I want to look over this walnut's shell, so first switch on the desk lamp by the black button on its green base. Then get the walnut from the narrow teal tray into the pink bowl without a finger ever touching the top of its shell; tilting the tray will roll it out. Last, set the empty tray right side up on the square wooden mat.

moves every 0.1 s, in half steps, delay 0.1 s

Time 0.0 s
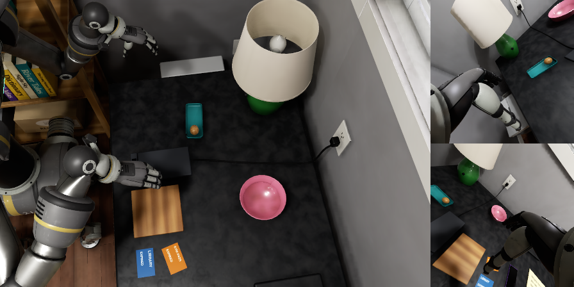C565 R453743339500600500599500515081t513490603i518589604m503590605r489590602l476588586e397729269 L442760452500600500401500485081t513510603i518411604m503411605r489410602l476412586e374780454

hold
Lt506497501i500497499m500499500
Lt531478501i501492497m500492499r500497499
Lt549452489i503479488m500481496r499490496l498496498
Lt544430472i504473481m500470487r497477487l495492494
Lt511424460i504476481m500471483r496474483l492487488
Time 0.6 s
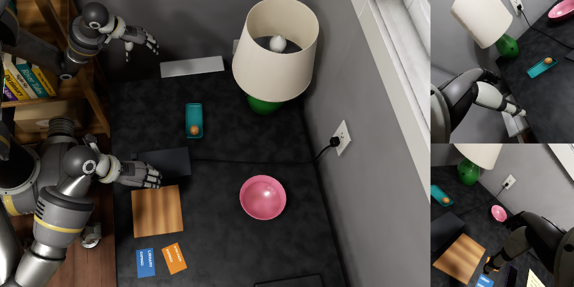C565 R453743339500600500599500515081t513490603i518589604m503590605r489590602l476588586e397729269 L442760452500600500401500485078t541493604i519403601m503402604r489407601l476412585e374780454

Lt490445468i502486486m500484489r497483488l492488488
Lt483469481i501497497m500492493r499492493l495493493
Lt490489493i501500500r499496497
Lt495502504i501508507m500517511r500508506l499501501
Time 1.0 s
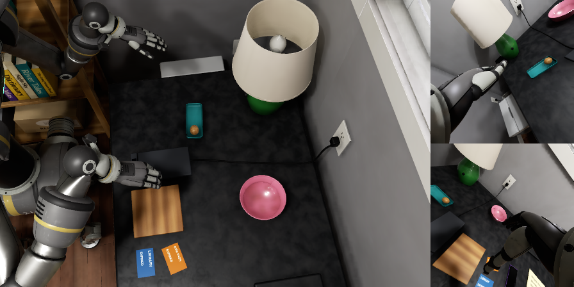C565 R453743339500600500599500515081t513490603i518589604m503590605r489590602l476588586e397729269 L442760452500600500401500485027t554418565i522381584m503376590r486383586l468401576e374780454

Lt492509512i502516513m501566513r503549517l502521511
Lt485515514i501523516m501590482r506584494l509556504
Lt482514511i501517511m501571454r506575460l513566477
Lt485510505i500511506m501531452r504541448l510545459
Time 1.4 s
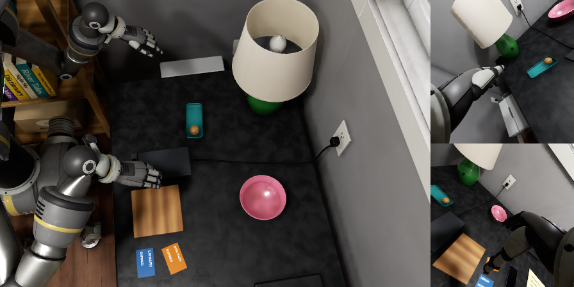C565 R453743339500600500599500515081t513490603i518589604m503590605r489590602l476588586e397729269 L442760452500600500401500485000t543423574i524395596m504435602r488428601l471423588e374780454

Lt492506502i500506502l506516466
Lt496503500i500503501
Lt499502501m500500498l501499496
R502500501 L506500496t499501500l500499497e504496508
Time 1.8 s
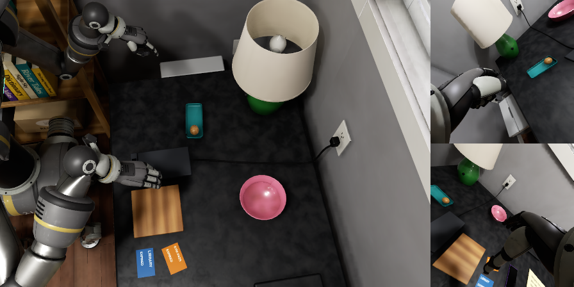C565 R453743339500600500599500515081t513490603i518589604m503590605r489590602l476588586e397729269 L442760452500600500401500485000t528433579i524408602m505466555r492469550l481469549e374780454

R505500504 L515500488t500501500e508492520
R510502508 L534500476e520484528
R515502512 L552500461e533480520
R521504514 L569508450501500498500e541476515
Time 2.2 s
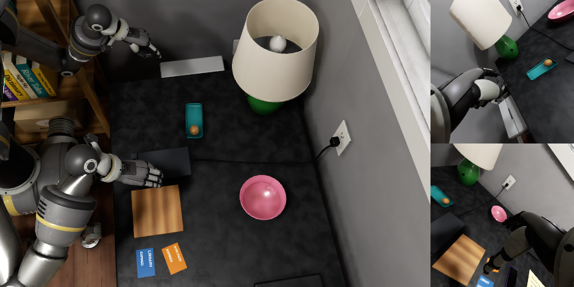C565 R454743340500600500599500515081t513490603i518589604m503590605r489590602l476588586e398730271 L446760449500600500401500485000t528434579i524408602m505466554r492469549l481468546e376778457

R524504515 L579518445499498496500e542478502
R526504518 L585532447500496494500e536480500
R525502519 L586544450501496492500e527486495
R525504519 L585556458500496487500e519492490
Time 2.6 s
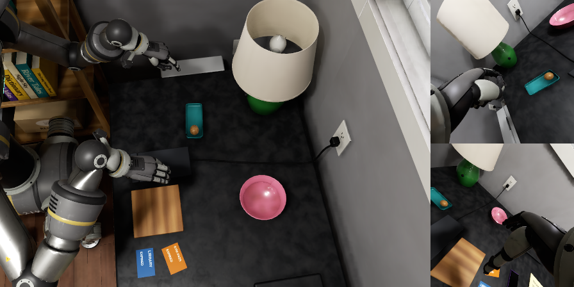C565 R459743343500600500599500515081t513490603i518589604m503590605r489590602l476588586e403733275 L462763438502600501401502484000t528434579i524408602m505466554r492469549l481468546e385773459

R525502519 L583562464502494484500e514494496
R526504518 L582566472504492478500e511494498
R526502518 L583566481503490473500e511492500
R525504519 L579564486503488469500e511494493
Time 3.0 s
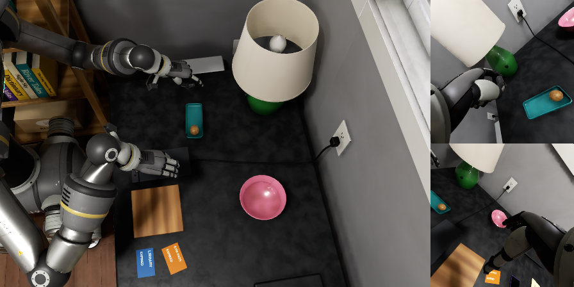C565 R465744347500600500599500515081t513490603i518589604m503590605r489590602l476588586e409736281 L481776431513599503403513479000t528434579i524408602m505466554r492469549l481468546e389771458

R527504520 L577558491503488467500e513494492
R524504517 L571554498504486465500e511498481
R521502514 L564544504505484463500e508502467
R515502512 L555534507505486462500e505504462
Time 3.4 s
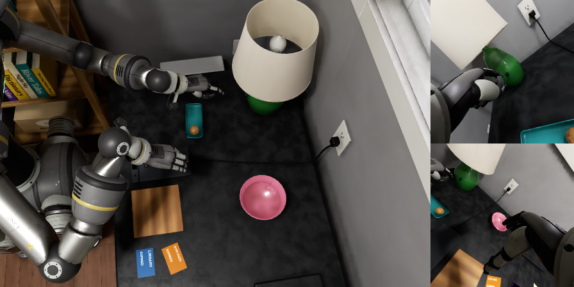C565 R470745351500600500599500515081t513490603i518589604m503590605r489590602l476588586e413738286 L498789429534594508411535471000t528434579i524408602m505466554r492469549l481468546e393769455

R510500508 L548530509505486463500e508504460
R507500505 L539526510504486465500e509502463
L533516509503488469500
R500500500 L521510507502492477500
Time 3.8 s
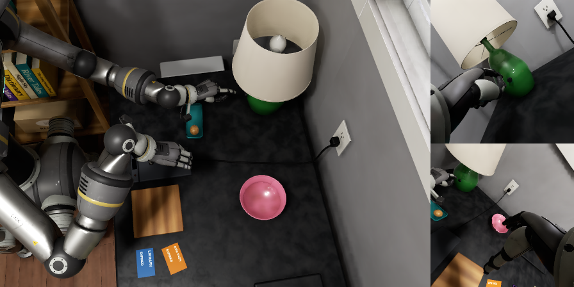C565 R473745353500600500599500515081t513490603i518589604m503590605r489590602l476588586e415738288 L510795432556581517427558464000t528434579i524408602m505466554r492469549l481468546e395770447

L513506505502494484500
L506504502
hold
hold
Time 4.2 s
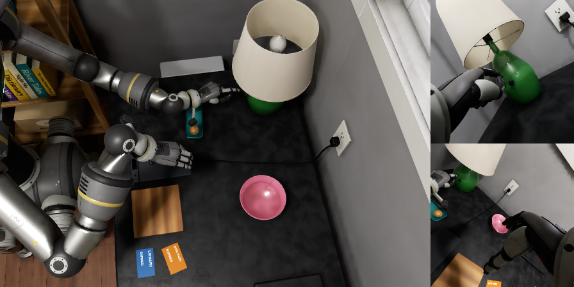C565 R473745353500600500599500515081t513490603i518589604m503590605r489590602l476588586e415738288 L513796433565573520436567461000t528434579i524408602m505466554r492469549l481468546e397769444

hold
hold
L501502503
hold
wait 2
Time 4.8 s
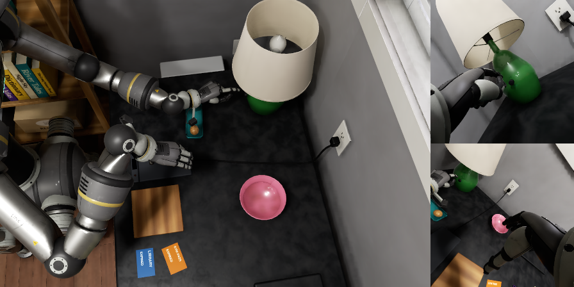C565 R473745353500600500599500515081t513490603i518589604m503590605r489590602l476588586e415738288 L513797433565573520436567461000t528434579i524408602m505466554r492469549l481468546e397769444

R500510500e502488488 L498512499e495514485
R502530501499500502500e509482474 L498534499499500502500e486544467
R503544499499500504500e518492468 L496552499e482572460
R504542499501500503500e522504474 L500544500e484576462
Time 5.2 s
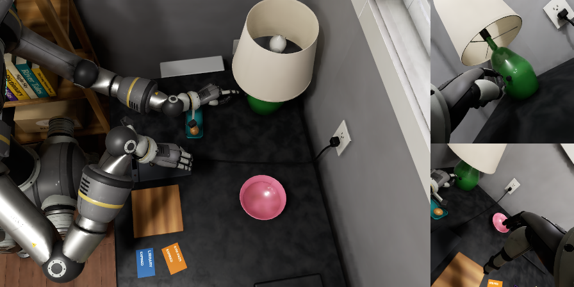C565 R472750353499600499599501515081t513490603i518589604m503590605r489590602l476588586e416736285 L513802433564574520436566461000t528434579i524408602m505466554r492469549l481468546e395772441

R500520500501500498500e516504480 L504516501e488558462
R494494498501500496500e507492486 L504486501502498494500e493526461
R494488500 L500484500e496504475
hold
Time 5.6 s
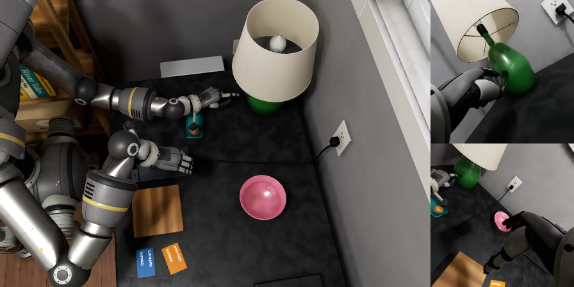C565 R472752353500600500599500515081t513490603i518589604m503590605r489590602l476588586e419736281 L513804433565573521437567461000t528434579i524408602m505466554r492469549l481468546e392785431

R502504501500500500500
hold
hold
L504500499
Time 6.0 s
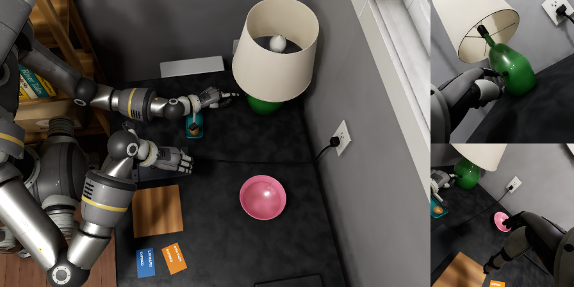C565 R473753353500600500599500515081t513490603i518589604m503590605r489590602l476588586e419736281 L513804433565573521437567461000t528434579i524408602m505466554r492469549l481468546e392784431

L509502499e511494510
L511504498e514494515
L508504501e512494513
L509502499e513492511
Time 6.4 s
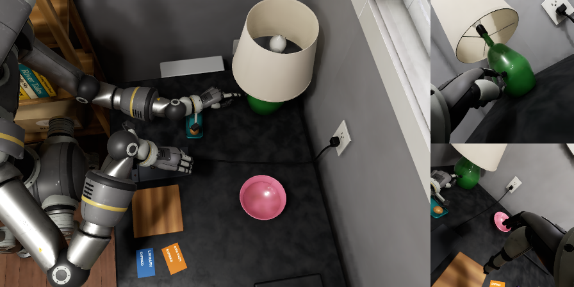C565 R473753353500600500599500515081t513490603i518589604m503590605r489590602l476588586e419736281 L515805433565573521437567461000t528434579i524408602m505466554r492469549l481468546e394783433

R500500500 L511500500e513492511
L508504501e513492511
L510502501e512492513
L510500501e513492511
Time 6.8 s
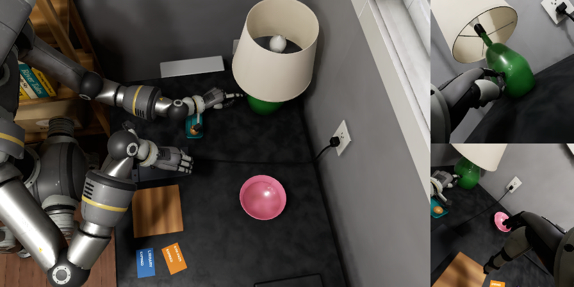C565 R473753353500600500599500515081t513490603i518589604m503590605r489590602l476588586e419736281 L517805433565573521437567461000t528434579i524408602m505466554r492469549l481468546e397782435

L509500503e513492511
L511500504e513490511
L500504500i501498499e497502497
hold
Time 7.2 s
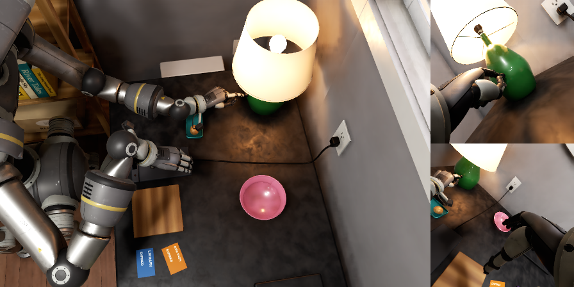C565 R472753353500600500599500515081t513490603i518589604m503590605r489590602l476588586e419736281 L518805433566572521438568461000t528434579i524410603m505466554r492469549l481468546e399781437

Li501496498
hold
Li501497499
hold
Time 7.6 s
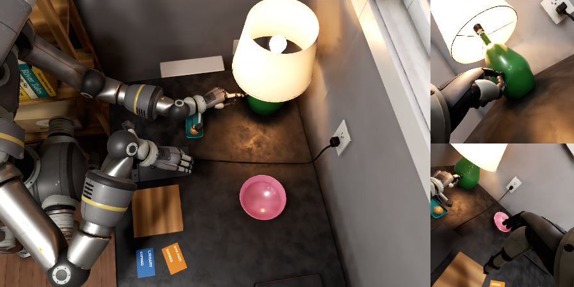C565 R473753353500600500599500515081t513490603i518589604m503590605r489590602l476588586e419736281 L518805433565573521437567461000t528434579i524409602m505466554r492469549l481468546e399781437

L496500501
L486498497i501497499
L475500493e480512514
L465502490i499500500e476514521
L467502491i499501501
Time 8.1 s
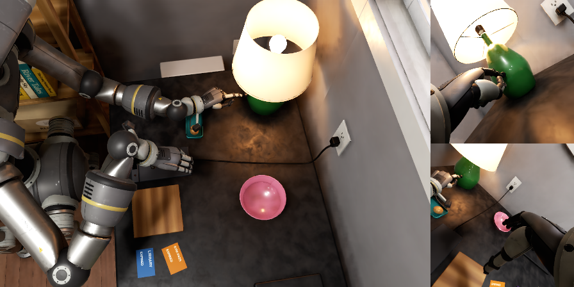C565 R473753353500600500599500515081t513490603i518589604m503590605r489590602l476588586e419736281 L515805432565573521437567461000t528434579i525406601m505466554r492469549l481468546e396783438

L483500494i499502501
hold
L500500500i500501500
hold
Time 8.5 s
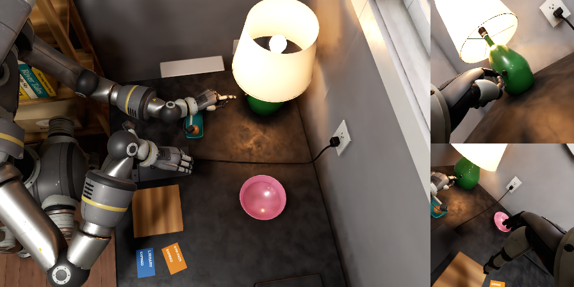C565 R473753353500600500599500515081t513490603i518589604m503590605r489590602l476588586e419736281 L511805431565573521437567461000t528434579i524408602m505466554r492469549l481468546e393784440

R501502504t500502501i500498501m500497500r500497500l500498501 L497498501
R502506511t500504501m500499500r500496500 L493492502499500502500e495502513
R504514525t500516503i500492502m500496500l500498501 L488484511499500504500e493504525
R506524543500502500500t500501500i500499500m500498500r500499500l500501500 L485474524499498510500e495500538
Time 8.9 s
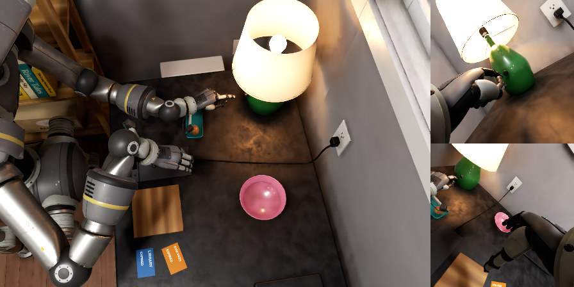C565 R473754355500600500599500515081t513493604i518587605m503588605r490587602l476586587e420737282 L510804431564574521436567461000t528434579i524408602m505466554r492469549l481468546e392785441

R508534560500504500500t500498500i500499500l500499501 L483470541496496518500e502494554
R512542574500504500500l500499500 L487466559493494525500e513482570
R515548584500504500500i500501500 L491468573493492531500e523472574
R515548588500504500500 L495470579492492533500e523472555
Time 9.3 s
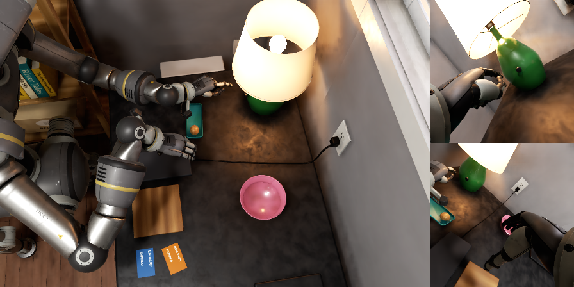C565 R475762369500600500599500513080t513493604i518585605m503586605r490586602l477584588e427743292 L506797442552583520429555456000t528434579i524408602m505466554r492469549l481468546e393783452

R513548589 L497474582492492535500e521474535
R513550589501504498500 L498474584489492536500
R513550589e529512574 L501474587489492536500
R513550589500504500500e529502574 L500476589492492535500
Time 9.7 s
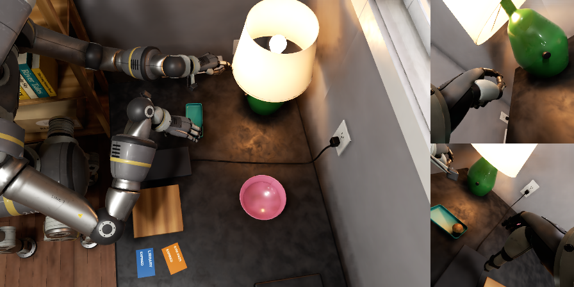C565 R478773388500600500600500510081t513493604i518586605m503586605r490586602l477582589e433750309 L504792460528595516420532449000t528434579i524408602m505466554r492469549l481468546e398777462

R515548588500504500500e529492574 L502476590492492535500
R513550588500504500500e524496576 L502478590492492535500
R514550586500504500500e521490578 L502478584492492533500
R512552585e517486576 L501482575494492530500
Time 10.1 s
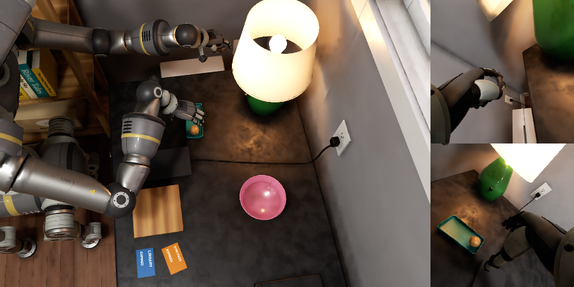C565 R480783407499600499600501507081t513493604i518586605m503586605r490586602l477582589e439749326 L503787479501599511418507443000t528434579i524408602m505466554r492469549l481468546e406767469

R512548579503502499500e514482573 L502484560494494523500
R509550569503502499500e508486568 L500490540496496518500
R510548556e506486561 L500494523499498510500
R507542545e505486551 L500496511
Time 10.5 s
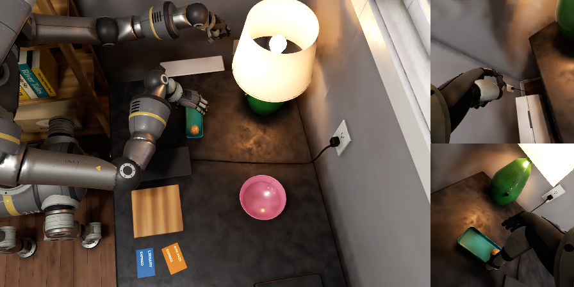C565 R483795424500600500600500505081t513493604i518586605m503586605r490586602l477582589e442746342 L503784490485599506421492440000t528434579i524408602m505466554r492469549l481468546e413757471

R504534531e503490539
R503522520
R502512511
hold
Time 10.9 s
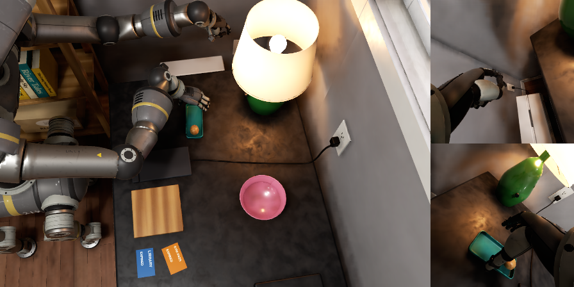C565 R484801430500600500600500505081t513493604i518586605m503586605r490586602l477582589e442744352 L503784491485599506421491440000t528434579i524408602m505466554r492469549l481468546e414755472

hold
hold
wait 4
L501500498
hold
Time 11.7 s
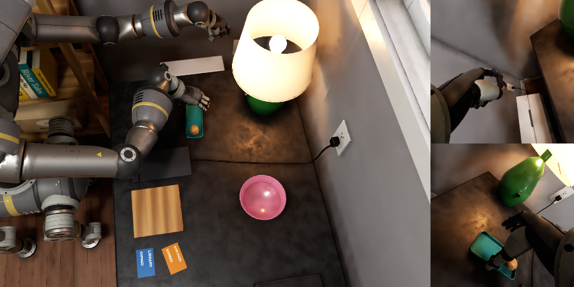C565 R484801430500600500600500505081t513493604i518586605m503586605r490586602l477582589e442745352 L503784491485599506421491440000t528434579i524408602m505466554r492469549l481468546e414756472

hold
hold
R500506500500502500500t500501500i500499500m500499500r500499500l500502499
R501514498t500506501i500498500r500498500
R499526497t500502500i500499500r500499500
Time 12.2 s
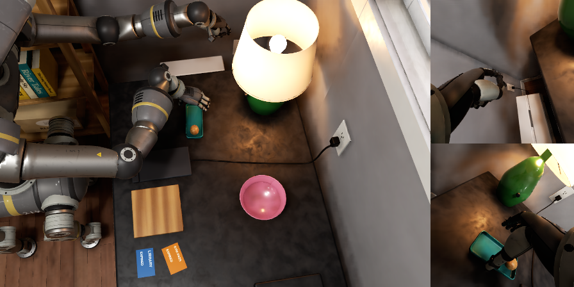C565 R484802430500600500600500505080t513493604i518586605m503586605r490586602l477582589e442745352 L503784490485599506421491440000t528434579i524408602m505466554r492469549l481468546e414756472

R501536498t500503500i500499500m500499500r500498500l499501500
R500542500498500499500t500507501i500496501m500497500
R501542498t499500500i500498500m500498500
R501534498500500500500t500498500m500498500r500499500l500499500
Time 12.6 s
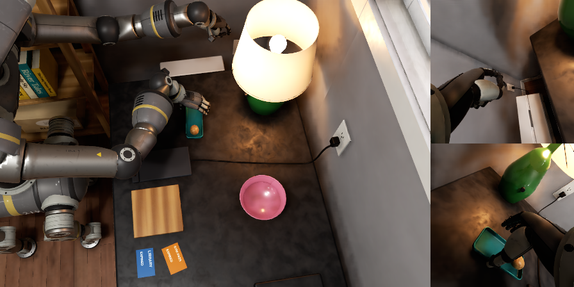C565 R484810430500600499600500504071t513499605i518582606m503584605r490584602l476583588e440749353 L503784490485599506421491440000t528434579i524408602m505466554r492469549l481468546e414756472

R501526498t500497499m500498500r500498500l501500500 L500500500
R499516502t500502500m500499500l500499500
R500510500t500508501i500497501m500498500r500499500
Rt500499500i500499500m500499500
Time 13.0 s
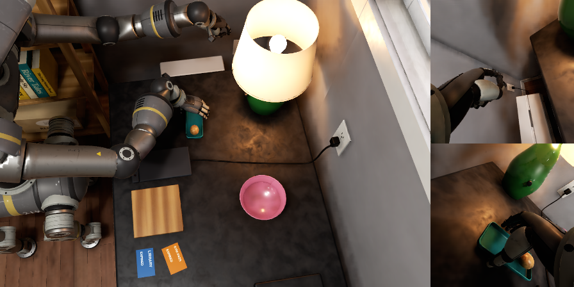C565 R484815429500600500600500504072t513498605i518582605m503582605r490582602l477583588e439750354 L503784490485599506421491440000t528434579i524408602m505466554r492469549l481468546e414756472

hold
Rt500498499m500498500r500498500l501489503
Rt500502499i500497499m500495500r500495500l501486503
Rt500504500i500496500m500495500l500487503
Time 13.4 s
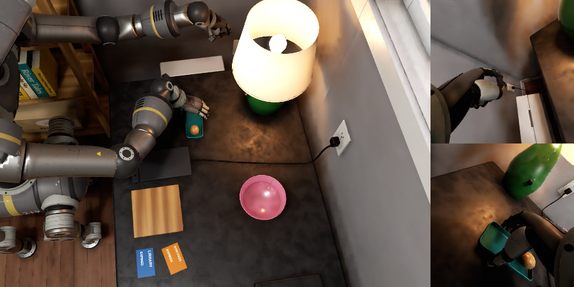C565 R484815429500600500600500504070t512498605i518581606m503581605r490582602l476580589e439750354 L503784490485599506421491440000t528434579i524408602m505466554r492469549l481468546e414756472

Rt500505500i500495500m500495500r500495500l500492501
Rt500505500i500494500m500495500r500495500l500494500
Rm500495500r500495500l500495500
Rt500504500i500495500m500495500r500495500l500495500
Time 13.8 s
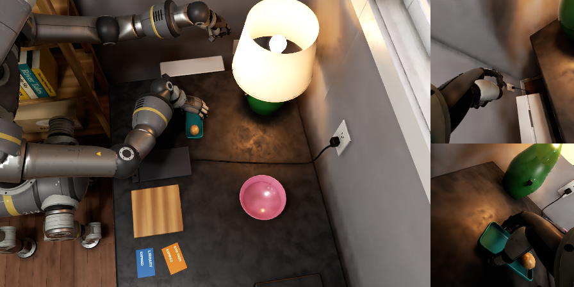C565 R484815429500600500600500504059t513503605i518575605m503575605r490576602l477566592e439750354 L503784490485599506421491440000t528434579i524408602m505466554r492469549l481468546e414756472

Rt500505500i500498500m500499500r500495500l500506500
Rt500515500i500494500m500498500r500498500
Rt501525498i500490500m500496500r500498500
Rt501527497i500488499m500494499r500497500
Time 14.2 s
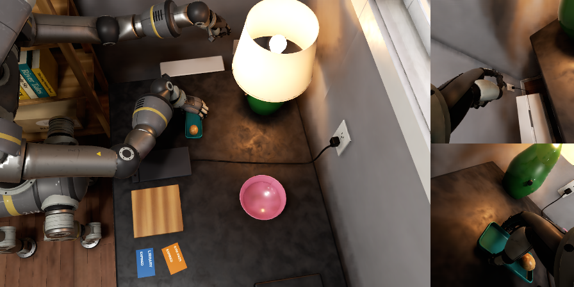C565 R484815429500600500600500504057t513504604i518573605m503573605r490572602l477568592e439750354 L503784490485599506421491440000t528434579i524408602m505466554r492469549l481468546e414756472

Rt501526496i500486499m500492499
Rl500499500
Rt500525496
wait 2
R500494500
R501486498500502500500
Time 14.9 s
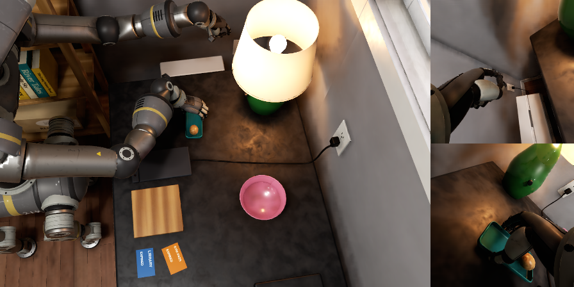C565 R484815429500600500600500504055t513506604i518573605m503573605r489573602l477569592e439750354 L503784490485599506421491440000t528434579i524408602m505466554r492469549l481468546e414756472

R508470490502506501500
R516456480504510499500
R529444466507518498500
R538438454511524500500
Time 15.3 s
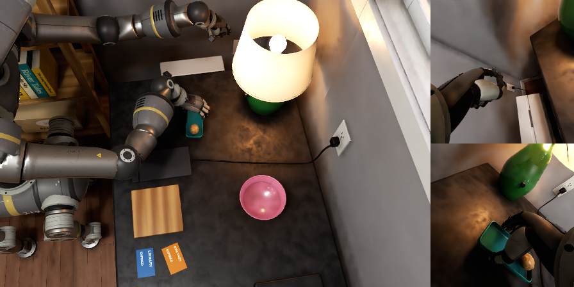C565 R486809427500600501600500500055t513506604i518573605m503573605r489573602l477569592e441748351 L503784490485599506421491440000t528434579i524408602m505466554r492469549l481468546e414756472

R546438442513530498500
R551446435514534496500
R553456434512534496500t499525497
R553466434512534496500
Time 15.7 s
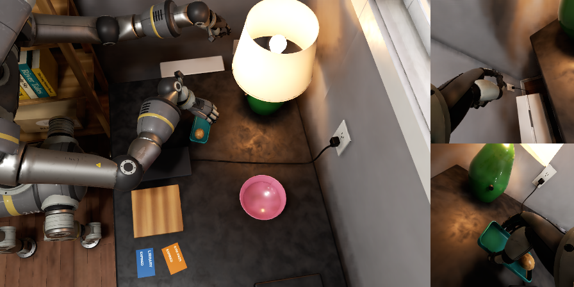C565 R497795414504599512597499475055t513506604i518573605m503573605r489573602l477569592e444742340 L503784490485599506421491440000t528434579i524408602m505466554r492469549l481468546e414756472

R553472434513536494500
R553476434513536494500e497500471
R551478435512534491500e499496472
R548480436512532489500e504480472
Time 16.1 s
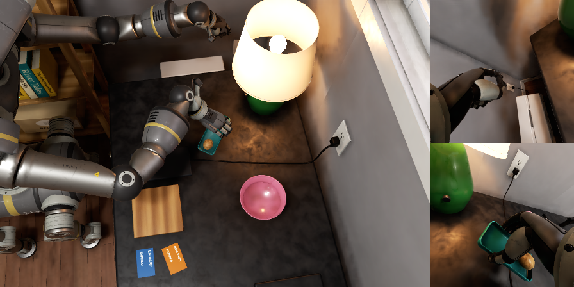C565 R509789400512597519587499451055t512506605i518573605m503573605r489573602l477569592e444741333 L503784490485599506421491440000t528434579i524408602m505466554r492469549l481468546e414756472

R549480439515532486500e503480473
R547480440515532486500e500488477
R544484441514532486500e503484480
R546484442512532483500e504482482
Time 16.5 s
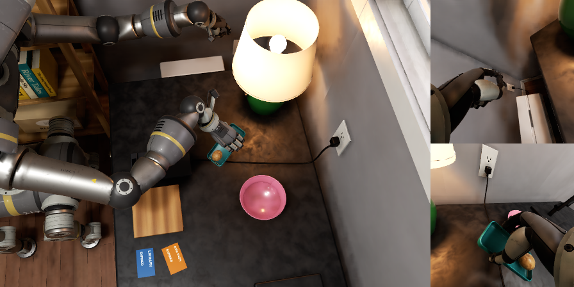C565 R518785389524594525575498433055t512506605i518573605m503573605r489573602l477569592e444738329 L503784490485599506421492440000t528434579i524408602m505466554r492469549l481468546e414755472

R546484442512530483500e503486486
R543486443513530481500e503482491
R543488445511530481500e506474496
R543490445509530480500e504480499
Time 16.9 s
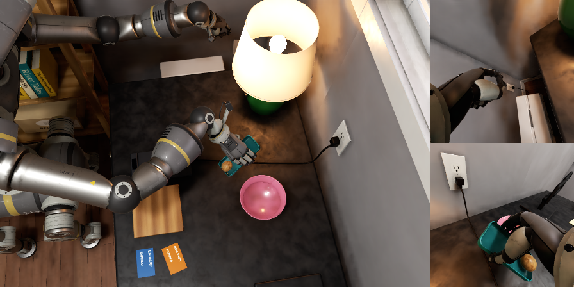C565 R530782375545586525554497416055t512506605i518573605m503573605r489573602l477569592e446733325 L503784490485599506421492440000t528434579i524408602m505466554r492469549l481468546e414756472

R543490445510530478500e505482504
R542490447510530478500e507480511
R541488449508528477500e509478518
R541492451506528477500e508484526
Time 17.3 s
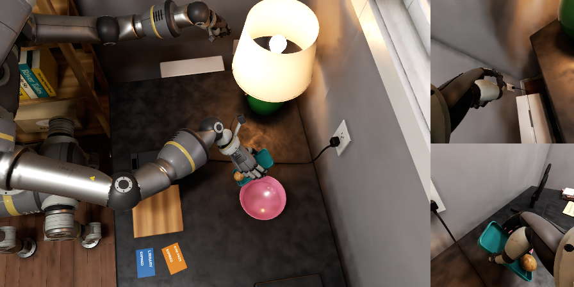C565 R539779364560577521536497407055t512506605i518573605m503573605r489573602l477569592e446730326 L503784490485599506421491440000t528434579i524408602m505466554r492469549l481468546e414756472

R539496450504528476500e508490537
R539494450502528475500e507494545
R537492456502526477500e505502551
R532496465502522482500e502510554
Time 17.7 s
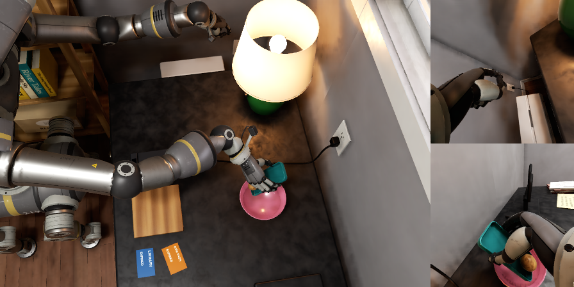C565 R549777352578562507513495401055t512506605i518573605m503573605r489573602l477569592e448727337 L503784490485599506421491440000t528434579i524408602m505466554r492469549l481468546e414756472

R521498476503516486500e499512544
R512496483501510492500e497508531
R505496491e498504518
Re498502506
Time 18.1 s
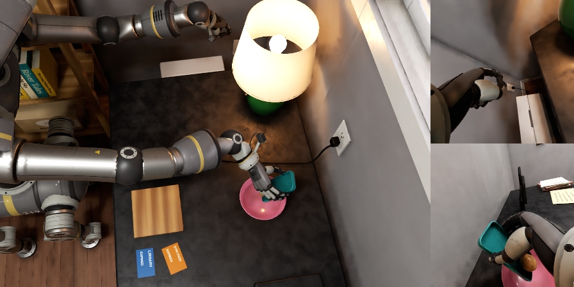C565 R554776347584555500502496400055t512506605i518573605m503573605r489573602l477569592e448729344 L503784490485599506421492440000t528434579i524408602m505466554r492469549l481468546e414756472

R500502500500500500500t502526496i499486499r501496500
hold
hold
R496504501501500496500
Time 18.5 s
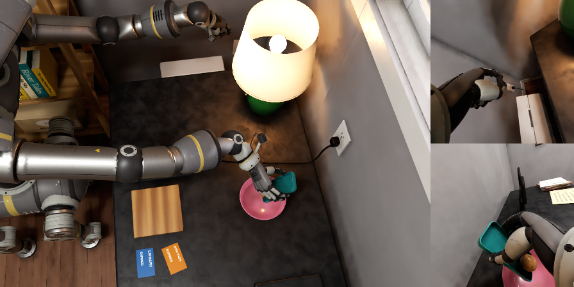C565 R554776347584555500502496400055t513506605i517573605m503573605r490573602l477569592e448729344 L503784490485599506421491440000t528434579i524408602m505466554r492469549l481468546e414756472

R491510501501500490500
R485520499501500479500
R479528499499500472500e496512488
R477528498501500468500e496514492
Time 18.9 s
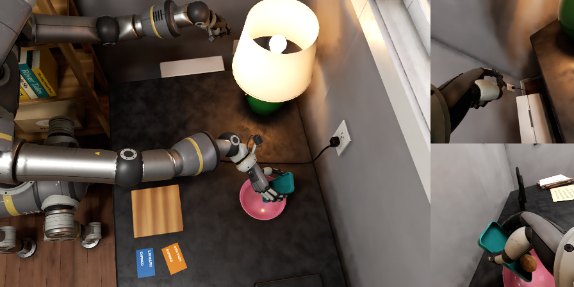C565 R553778347588548500502497400054t513506605i517573605m503573605r490573602l477569592e448730341 L503784490485599506421491440000t528434579i524408602m505466554r492469549l481468546e414756472

R477520500501500466500
R475516500503500469500t500525496
R477508500501500473500
R477500500499500474500
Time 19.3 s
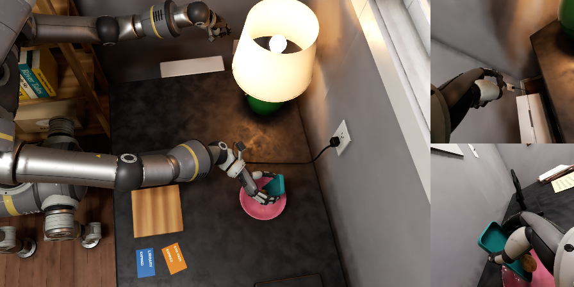C565 R548783347597526501501498400054t513506605i517573605m503573605r490573602l477569592e447734339 L503784490484599506421491440000t528434579i524408602m505466554r492469549l481468546e414756472

R478500501500500477500
R485502499500500481500
R491500501500500487500
hold
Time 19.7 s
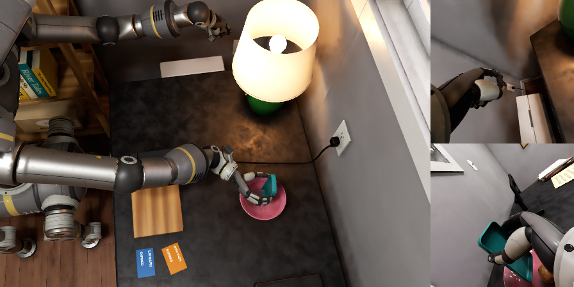C565 R543782347600509501501497400055t513506604i517573605m503573605r490573602l477569592e446736339 L503784490485599506421491440000t528434579i524408602m505466554r492469549l481468546e414756472

hold
hold
hold
hold
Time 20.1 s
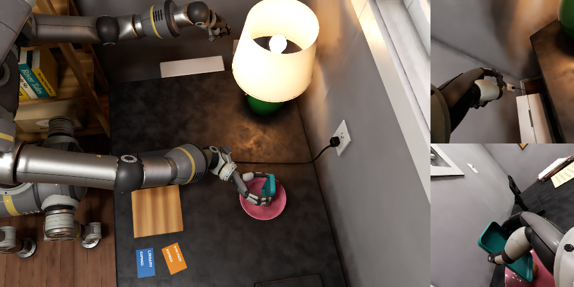C565 R543782347600506501501497400055t513506604i517573605m503573605r490573602l477569592e446736339 L503784490485599506421491440000t528434579i524408602m505466554r492469549l481468546e414756472

hold
hold
hold
hold
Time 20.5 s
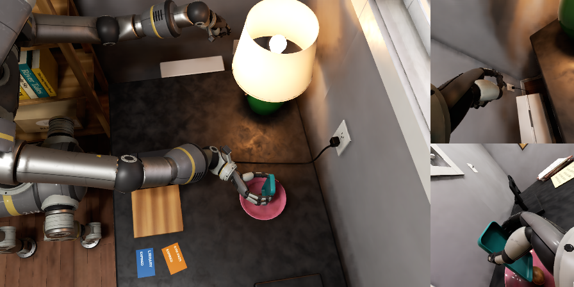C565 R543782347600507501501497400055t513506604i517573605m503573605r490573602l477569592e446736339 L503784490485599506421491440000t528434579i524408602m505466554r492469549l481468546e414756472

hold
Rt499525496i500486499r500496500
hold
hold
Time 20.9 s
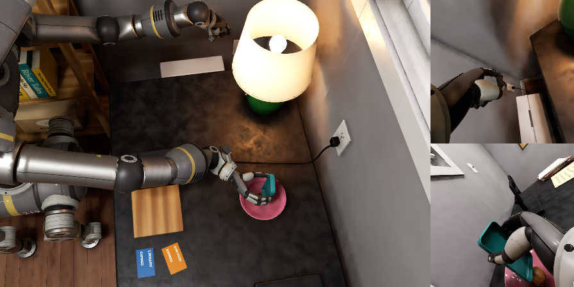C565 R543782347600507501501497400055t513506604i517573605m503573605r490573602l477569592e446736339 L503784490485599506421491440000t528434579i524408602m505466554r492469549l481468546e414756472

hold
hold
hold
hold
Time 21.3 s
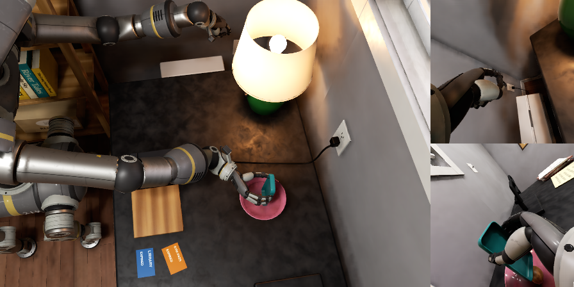C565 R543782347600507501501497400055t512506604i517573605m503573605r490573602l477569592e446736339 L503784490485599506421491440000t528434579i524408602m505466554r492469549l481468546e414756472

hold
hold
hold
hold
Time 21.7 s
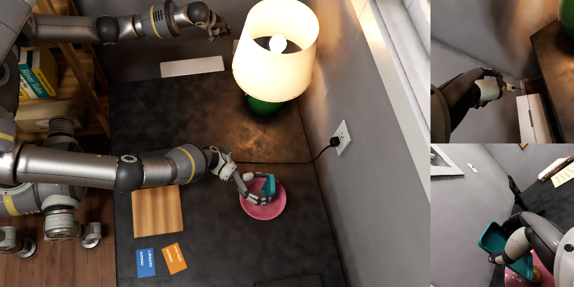C565 R543782347600507501501497400055t512506604i517573605m503573605r490573602l477569592e446736339 L503784490485599506421491440000t528434579i524408602m505466554r492469549l481468546e414756472

Rt501525497
hold
hold
hold
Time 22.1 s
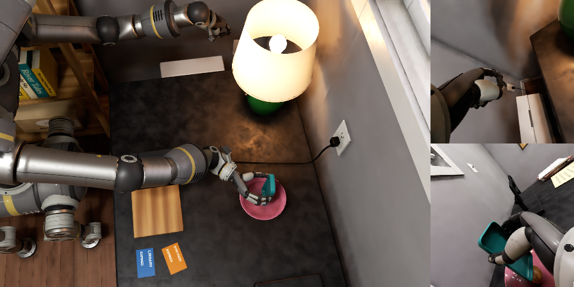C565 R543782347600507501501497400055t512506604i517573605m503573605r490573602l477569592e446736339 L503784490485599506421491440000t528434579i524408602m505466554r492469549l481468546e414756472

hold
hold
hold
hold
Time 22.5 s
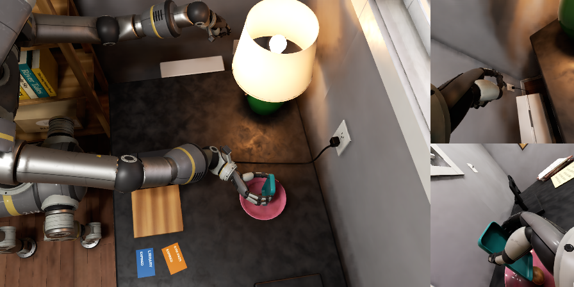C565 R543782347600507501501497400055t512506604i517573605m503573605r490573602l477569592e446736339 L503784490485599506421491440000t528434579i524408602m505466554r492469549l481468546e414756472

hold
hold
Rt502526496
hold
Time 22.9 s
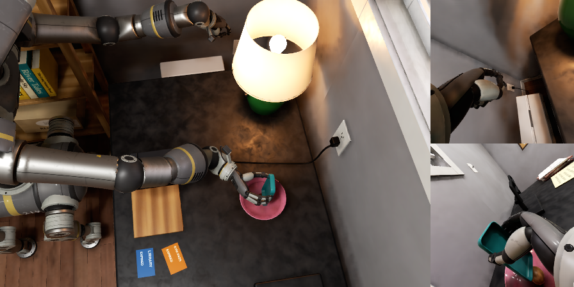C565 R543782347600507501501497400055t512506604i517573605m503573605r490573602l477569592e446736339 L503784490485599506421491440000t528434579i524408602m505466554r492469549l481468546e414756472

R502498501499500502500
R504494499500500506500
R511486500502500513500
R515480499501500522500
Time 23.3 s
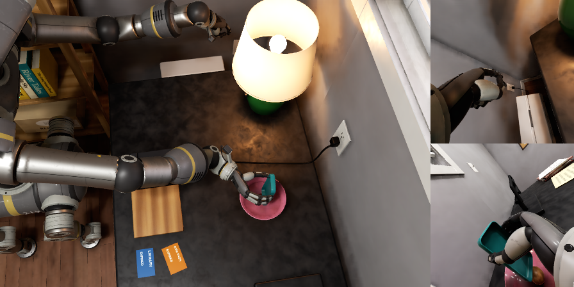C565 R543782347600509501501497400055t512506604i517573605m503573605r490573602l477569592e446735339 L503784490484599506421491440000t528434579i524408602m505466554r492469549l481468546e414756472

R515474501500500530500
R508472501502498535500
R492474497502498537500
R472478496501498539500e503436456
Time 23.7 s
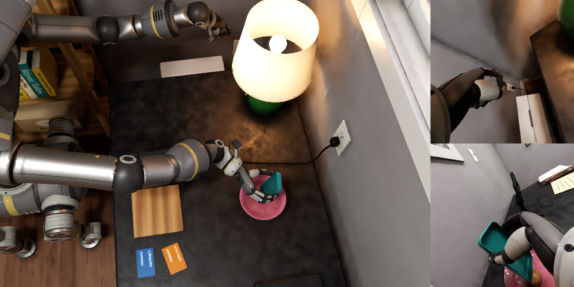C565 R546777347596529501502499400054t513506604i517573605m503573605r490573602l477569592e448726335 L503784490485599506421491440000t528434579i524408602m505466554r492469549l481468546e414756472

R448484496499498538500
R430488494499496538500
R422496493499496538500
R420502493499496538500
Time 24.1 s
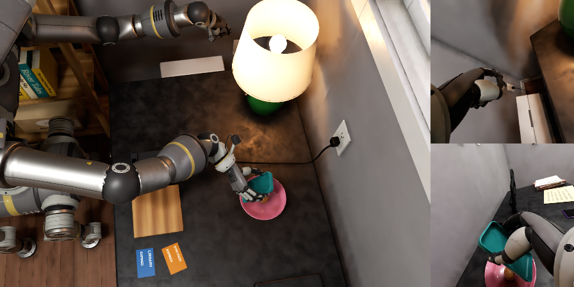C565 R533774345582557503504499400054t513506604i517573605m503573605r490573602l477569592e447711320 L503784490484599506421491440000t528434579i524408602m505466554r492469549l481468546e414756472

R420514493497496537500
R422522492497496539500
R424528494497496539500
R424528494497496537500
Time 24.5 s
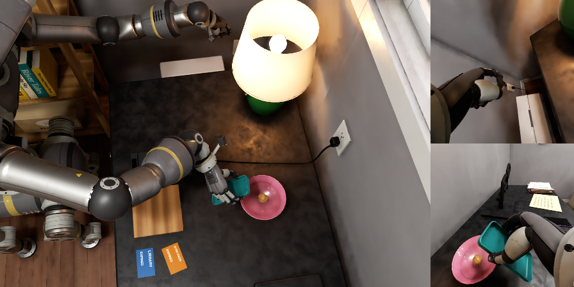C565 R517778344565576504508499400054t513506604i517573605m503573605r490573602l477569592e445707313 L503784490484599506421491440000t528434579i524408602m505466554r492469549l481468546e414756472

R422532493497496537500e486510467
R420536493497496539500
R416542491497496539500
R415546493497496537500
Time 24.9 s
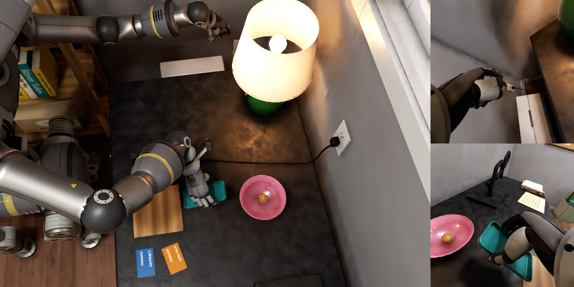C565 R497786342538593504512499401054t513506604i517573605m503573605r490573602l477569592e442708306 L503784490485599506421491440000t528434579i524408602m505466554r492469549l481468546e414755472

R413550493495496537500
R413552494495496537500
R419554495497496533500
R425558495497498527500
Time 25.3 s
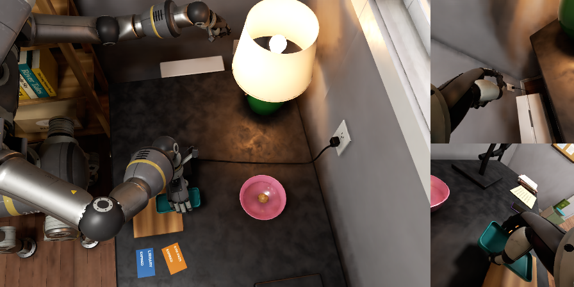C565 R480796341515599502514499401054t513506604i517573605m503573605r490573602l477569592e441711304 L503784490484599506421491440000t528434579i524408602m505466554r492469549l481468546e414755472

R440558496498498518500e502526505
R456554497499498510500e501530504
R471544498e497536497
R484534498e494534494
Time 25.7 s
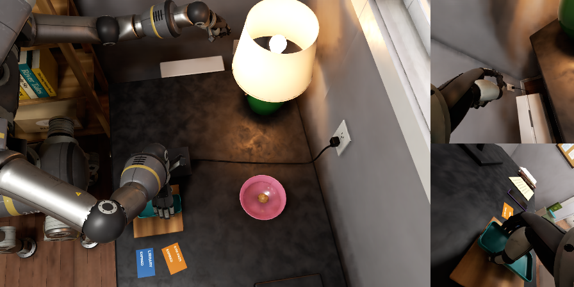C565 R466808340500600500517500401054t513506604i517573605m503573605r490573602l477569592e441718304 L503784490484599506421491440000t528434579i524408602m505466554r492469549l481468546e414756472

R494522500t500525496m501492498e495524496
R500512500e498510499
hold
R500502500
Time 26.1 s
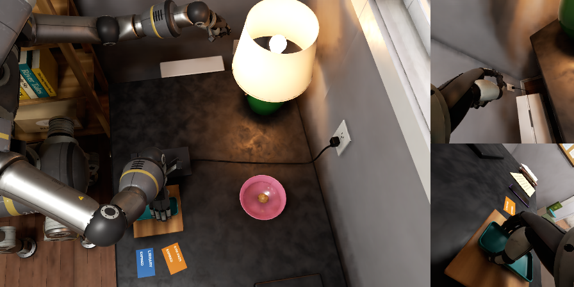C565 R464813339500600500516500401054t513506604i517573605m504573605r490573602l477569592e440723304 L503784490485599506421491440000t528434579i524408602m505466554r492469549l481468546e414756472

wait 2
Rt500518499i500490500m500495500r500498500
Rt500505500i500497500m500498500r500499500
Rt500499500i500501500m500501500r500501500
Rl500501500
Ri500501500m500501500r500501500l500502500
Rt500499500i500501500m500501500r500502500
Rt500497500i500503500m500504500r500504500l500502500
Rt500493500i500507500m500507500r500507500l501505500
Rt500493500i500507500m500507500r500507500l501509498
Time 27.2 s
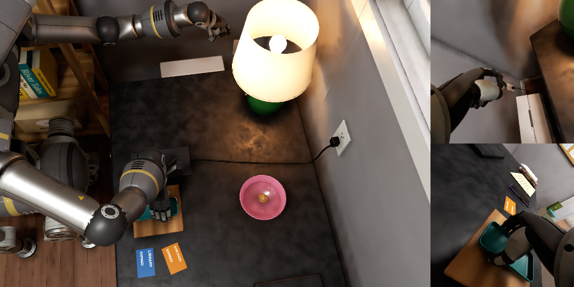C565 R464813339500600500516500401060t513503604i518575605m504576605r490576602l477571592e440723304 L503784490485599506421491440000t528434579i524408602m505466554r492469549l481468546e414756472

Rt500496500i500504500m500504500r500504500
Rl500506497
Rl499504498
R500498500t500499500i500502500m500501500r500502500l499505498
R500492500t500498500m500502500l499505498
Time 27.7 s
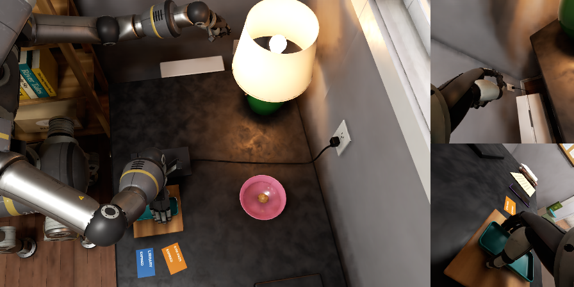C565 R464813339500600500516500401073t513496604i518582605m504582605r489582602l477580590e440723304 L503784490485599506421491440000t528434579i524408602m505466554r492469549l481468546e414756472

R500482500t500499500i500501500m500501500
R501466498t500498500i500502500m500503500r500503500l500503498
R500448494t500499500i500501500m500501500r500501500
R501430485t500497500i500503500m500504500r500503500l500503499
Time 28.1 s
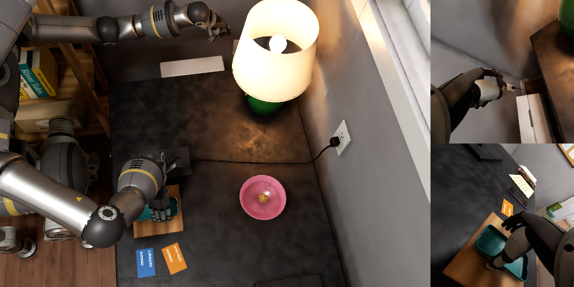C565 R464808339500600500517500401077t512494604i518585605m504584605r489585602l477583588e440721302 L503784490485599506421491440000t528434579i524408602m505466554r492469549l481468546e414756472

R502418482t500499500i500501500m500501500r500501500l499502499
R504418478t500497499i500503499m500504500r500503500l499504498
R504428478t500499500i500501500m500501500r500501500l500502499
R502448484t500497499i500503499m500503500r500503500l500503498
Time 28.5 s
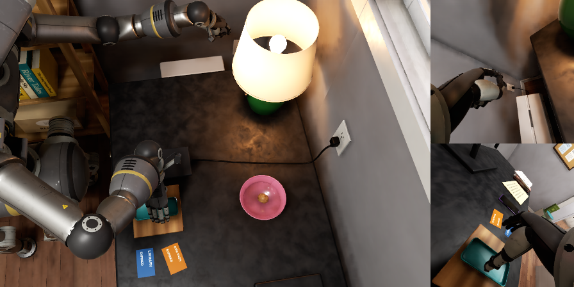C565 R464791335500600500516500401081t512492604i518587605m504587605r489587602l476586587e436712295 L503784490485599506421491440000t528434579i524408602m505466554r492469549l481468546e414756472

R501468490m500502500
R501486496
hold
R500500500
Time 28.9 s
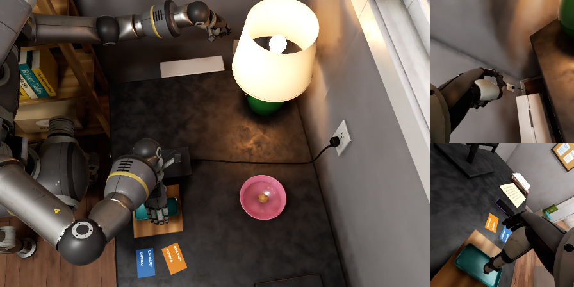C565 R465785333500600500516500401081t512490603i518589604m503589605r489590602l477586587e433708291 L503784490484599506421491440000t528434579i524408602m505466554r492469549l481468546e414756472

hold
hold
hold
hold
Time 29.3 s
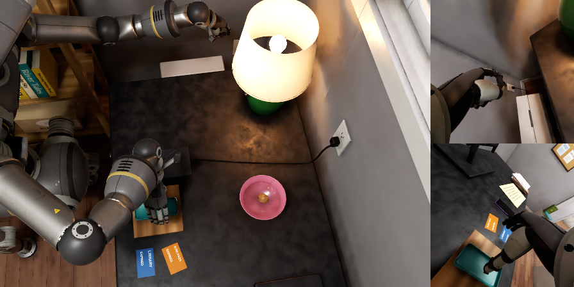C565 R465785333500600500516500401081t512490603i518589604m503589605r489590602l477586587e433708291 L503784490485599506421491440000t528434579i524408602m505466554r492469549l481468546e414756472

hold
hold
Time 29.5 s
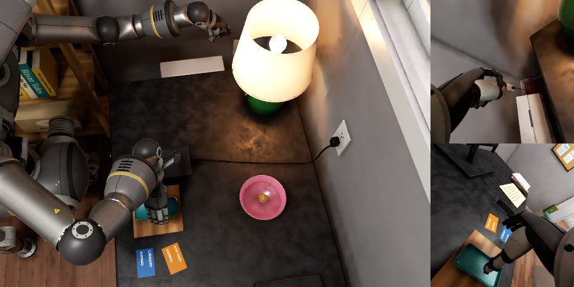C565 R465785333500600500516500401081t512490603i518589604m503589605r489590602l477586587e433708291 L503784490485599506421491440000t528434579i524408602m505466554r492469549l481468546e414756472

hold
hold
hold
hold
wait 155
done
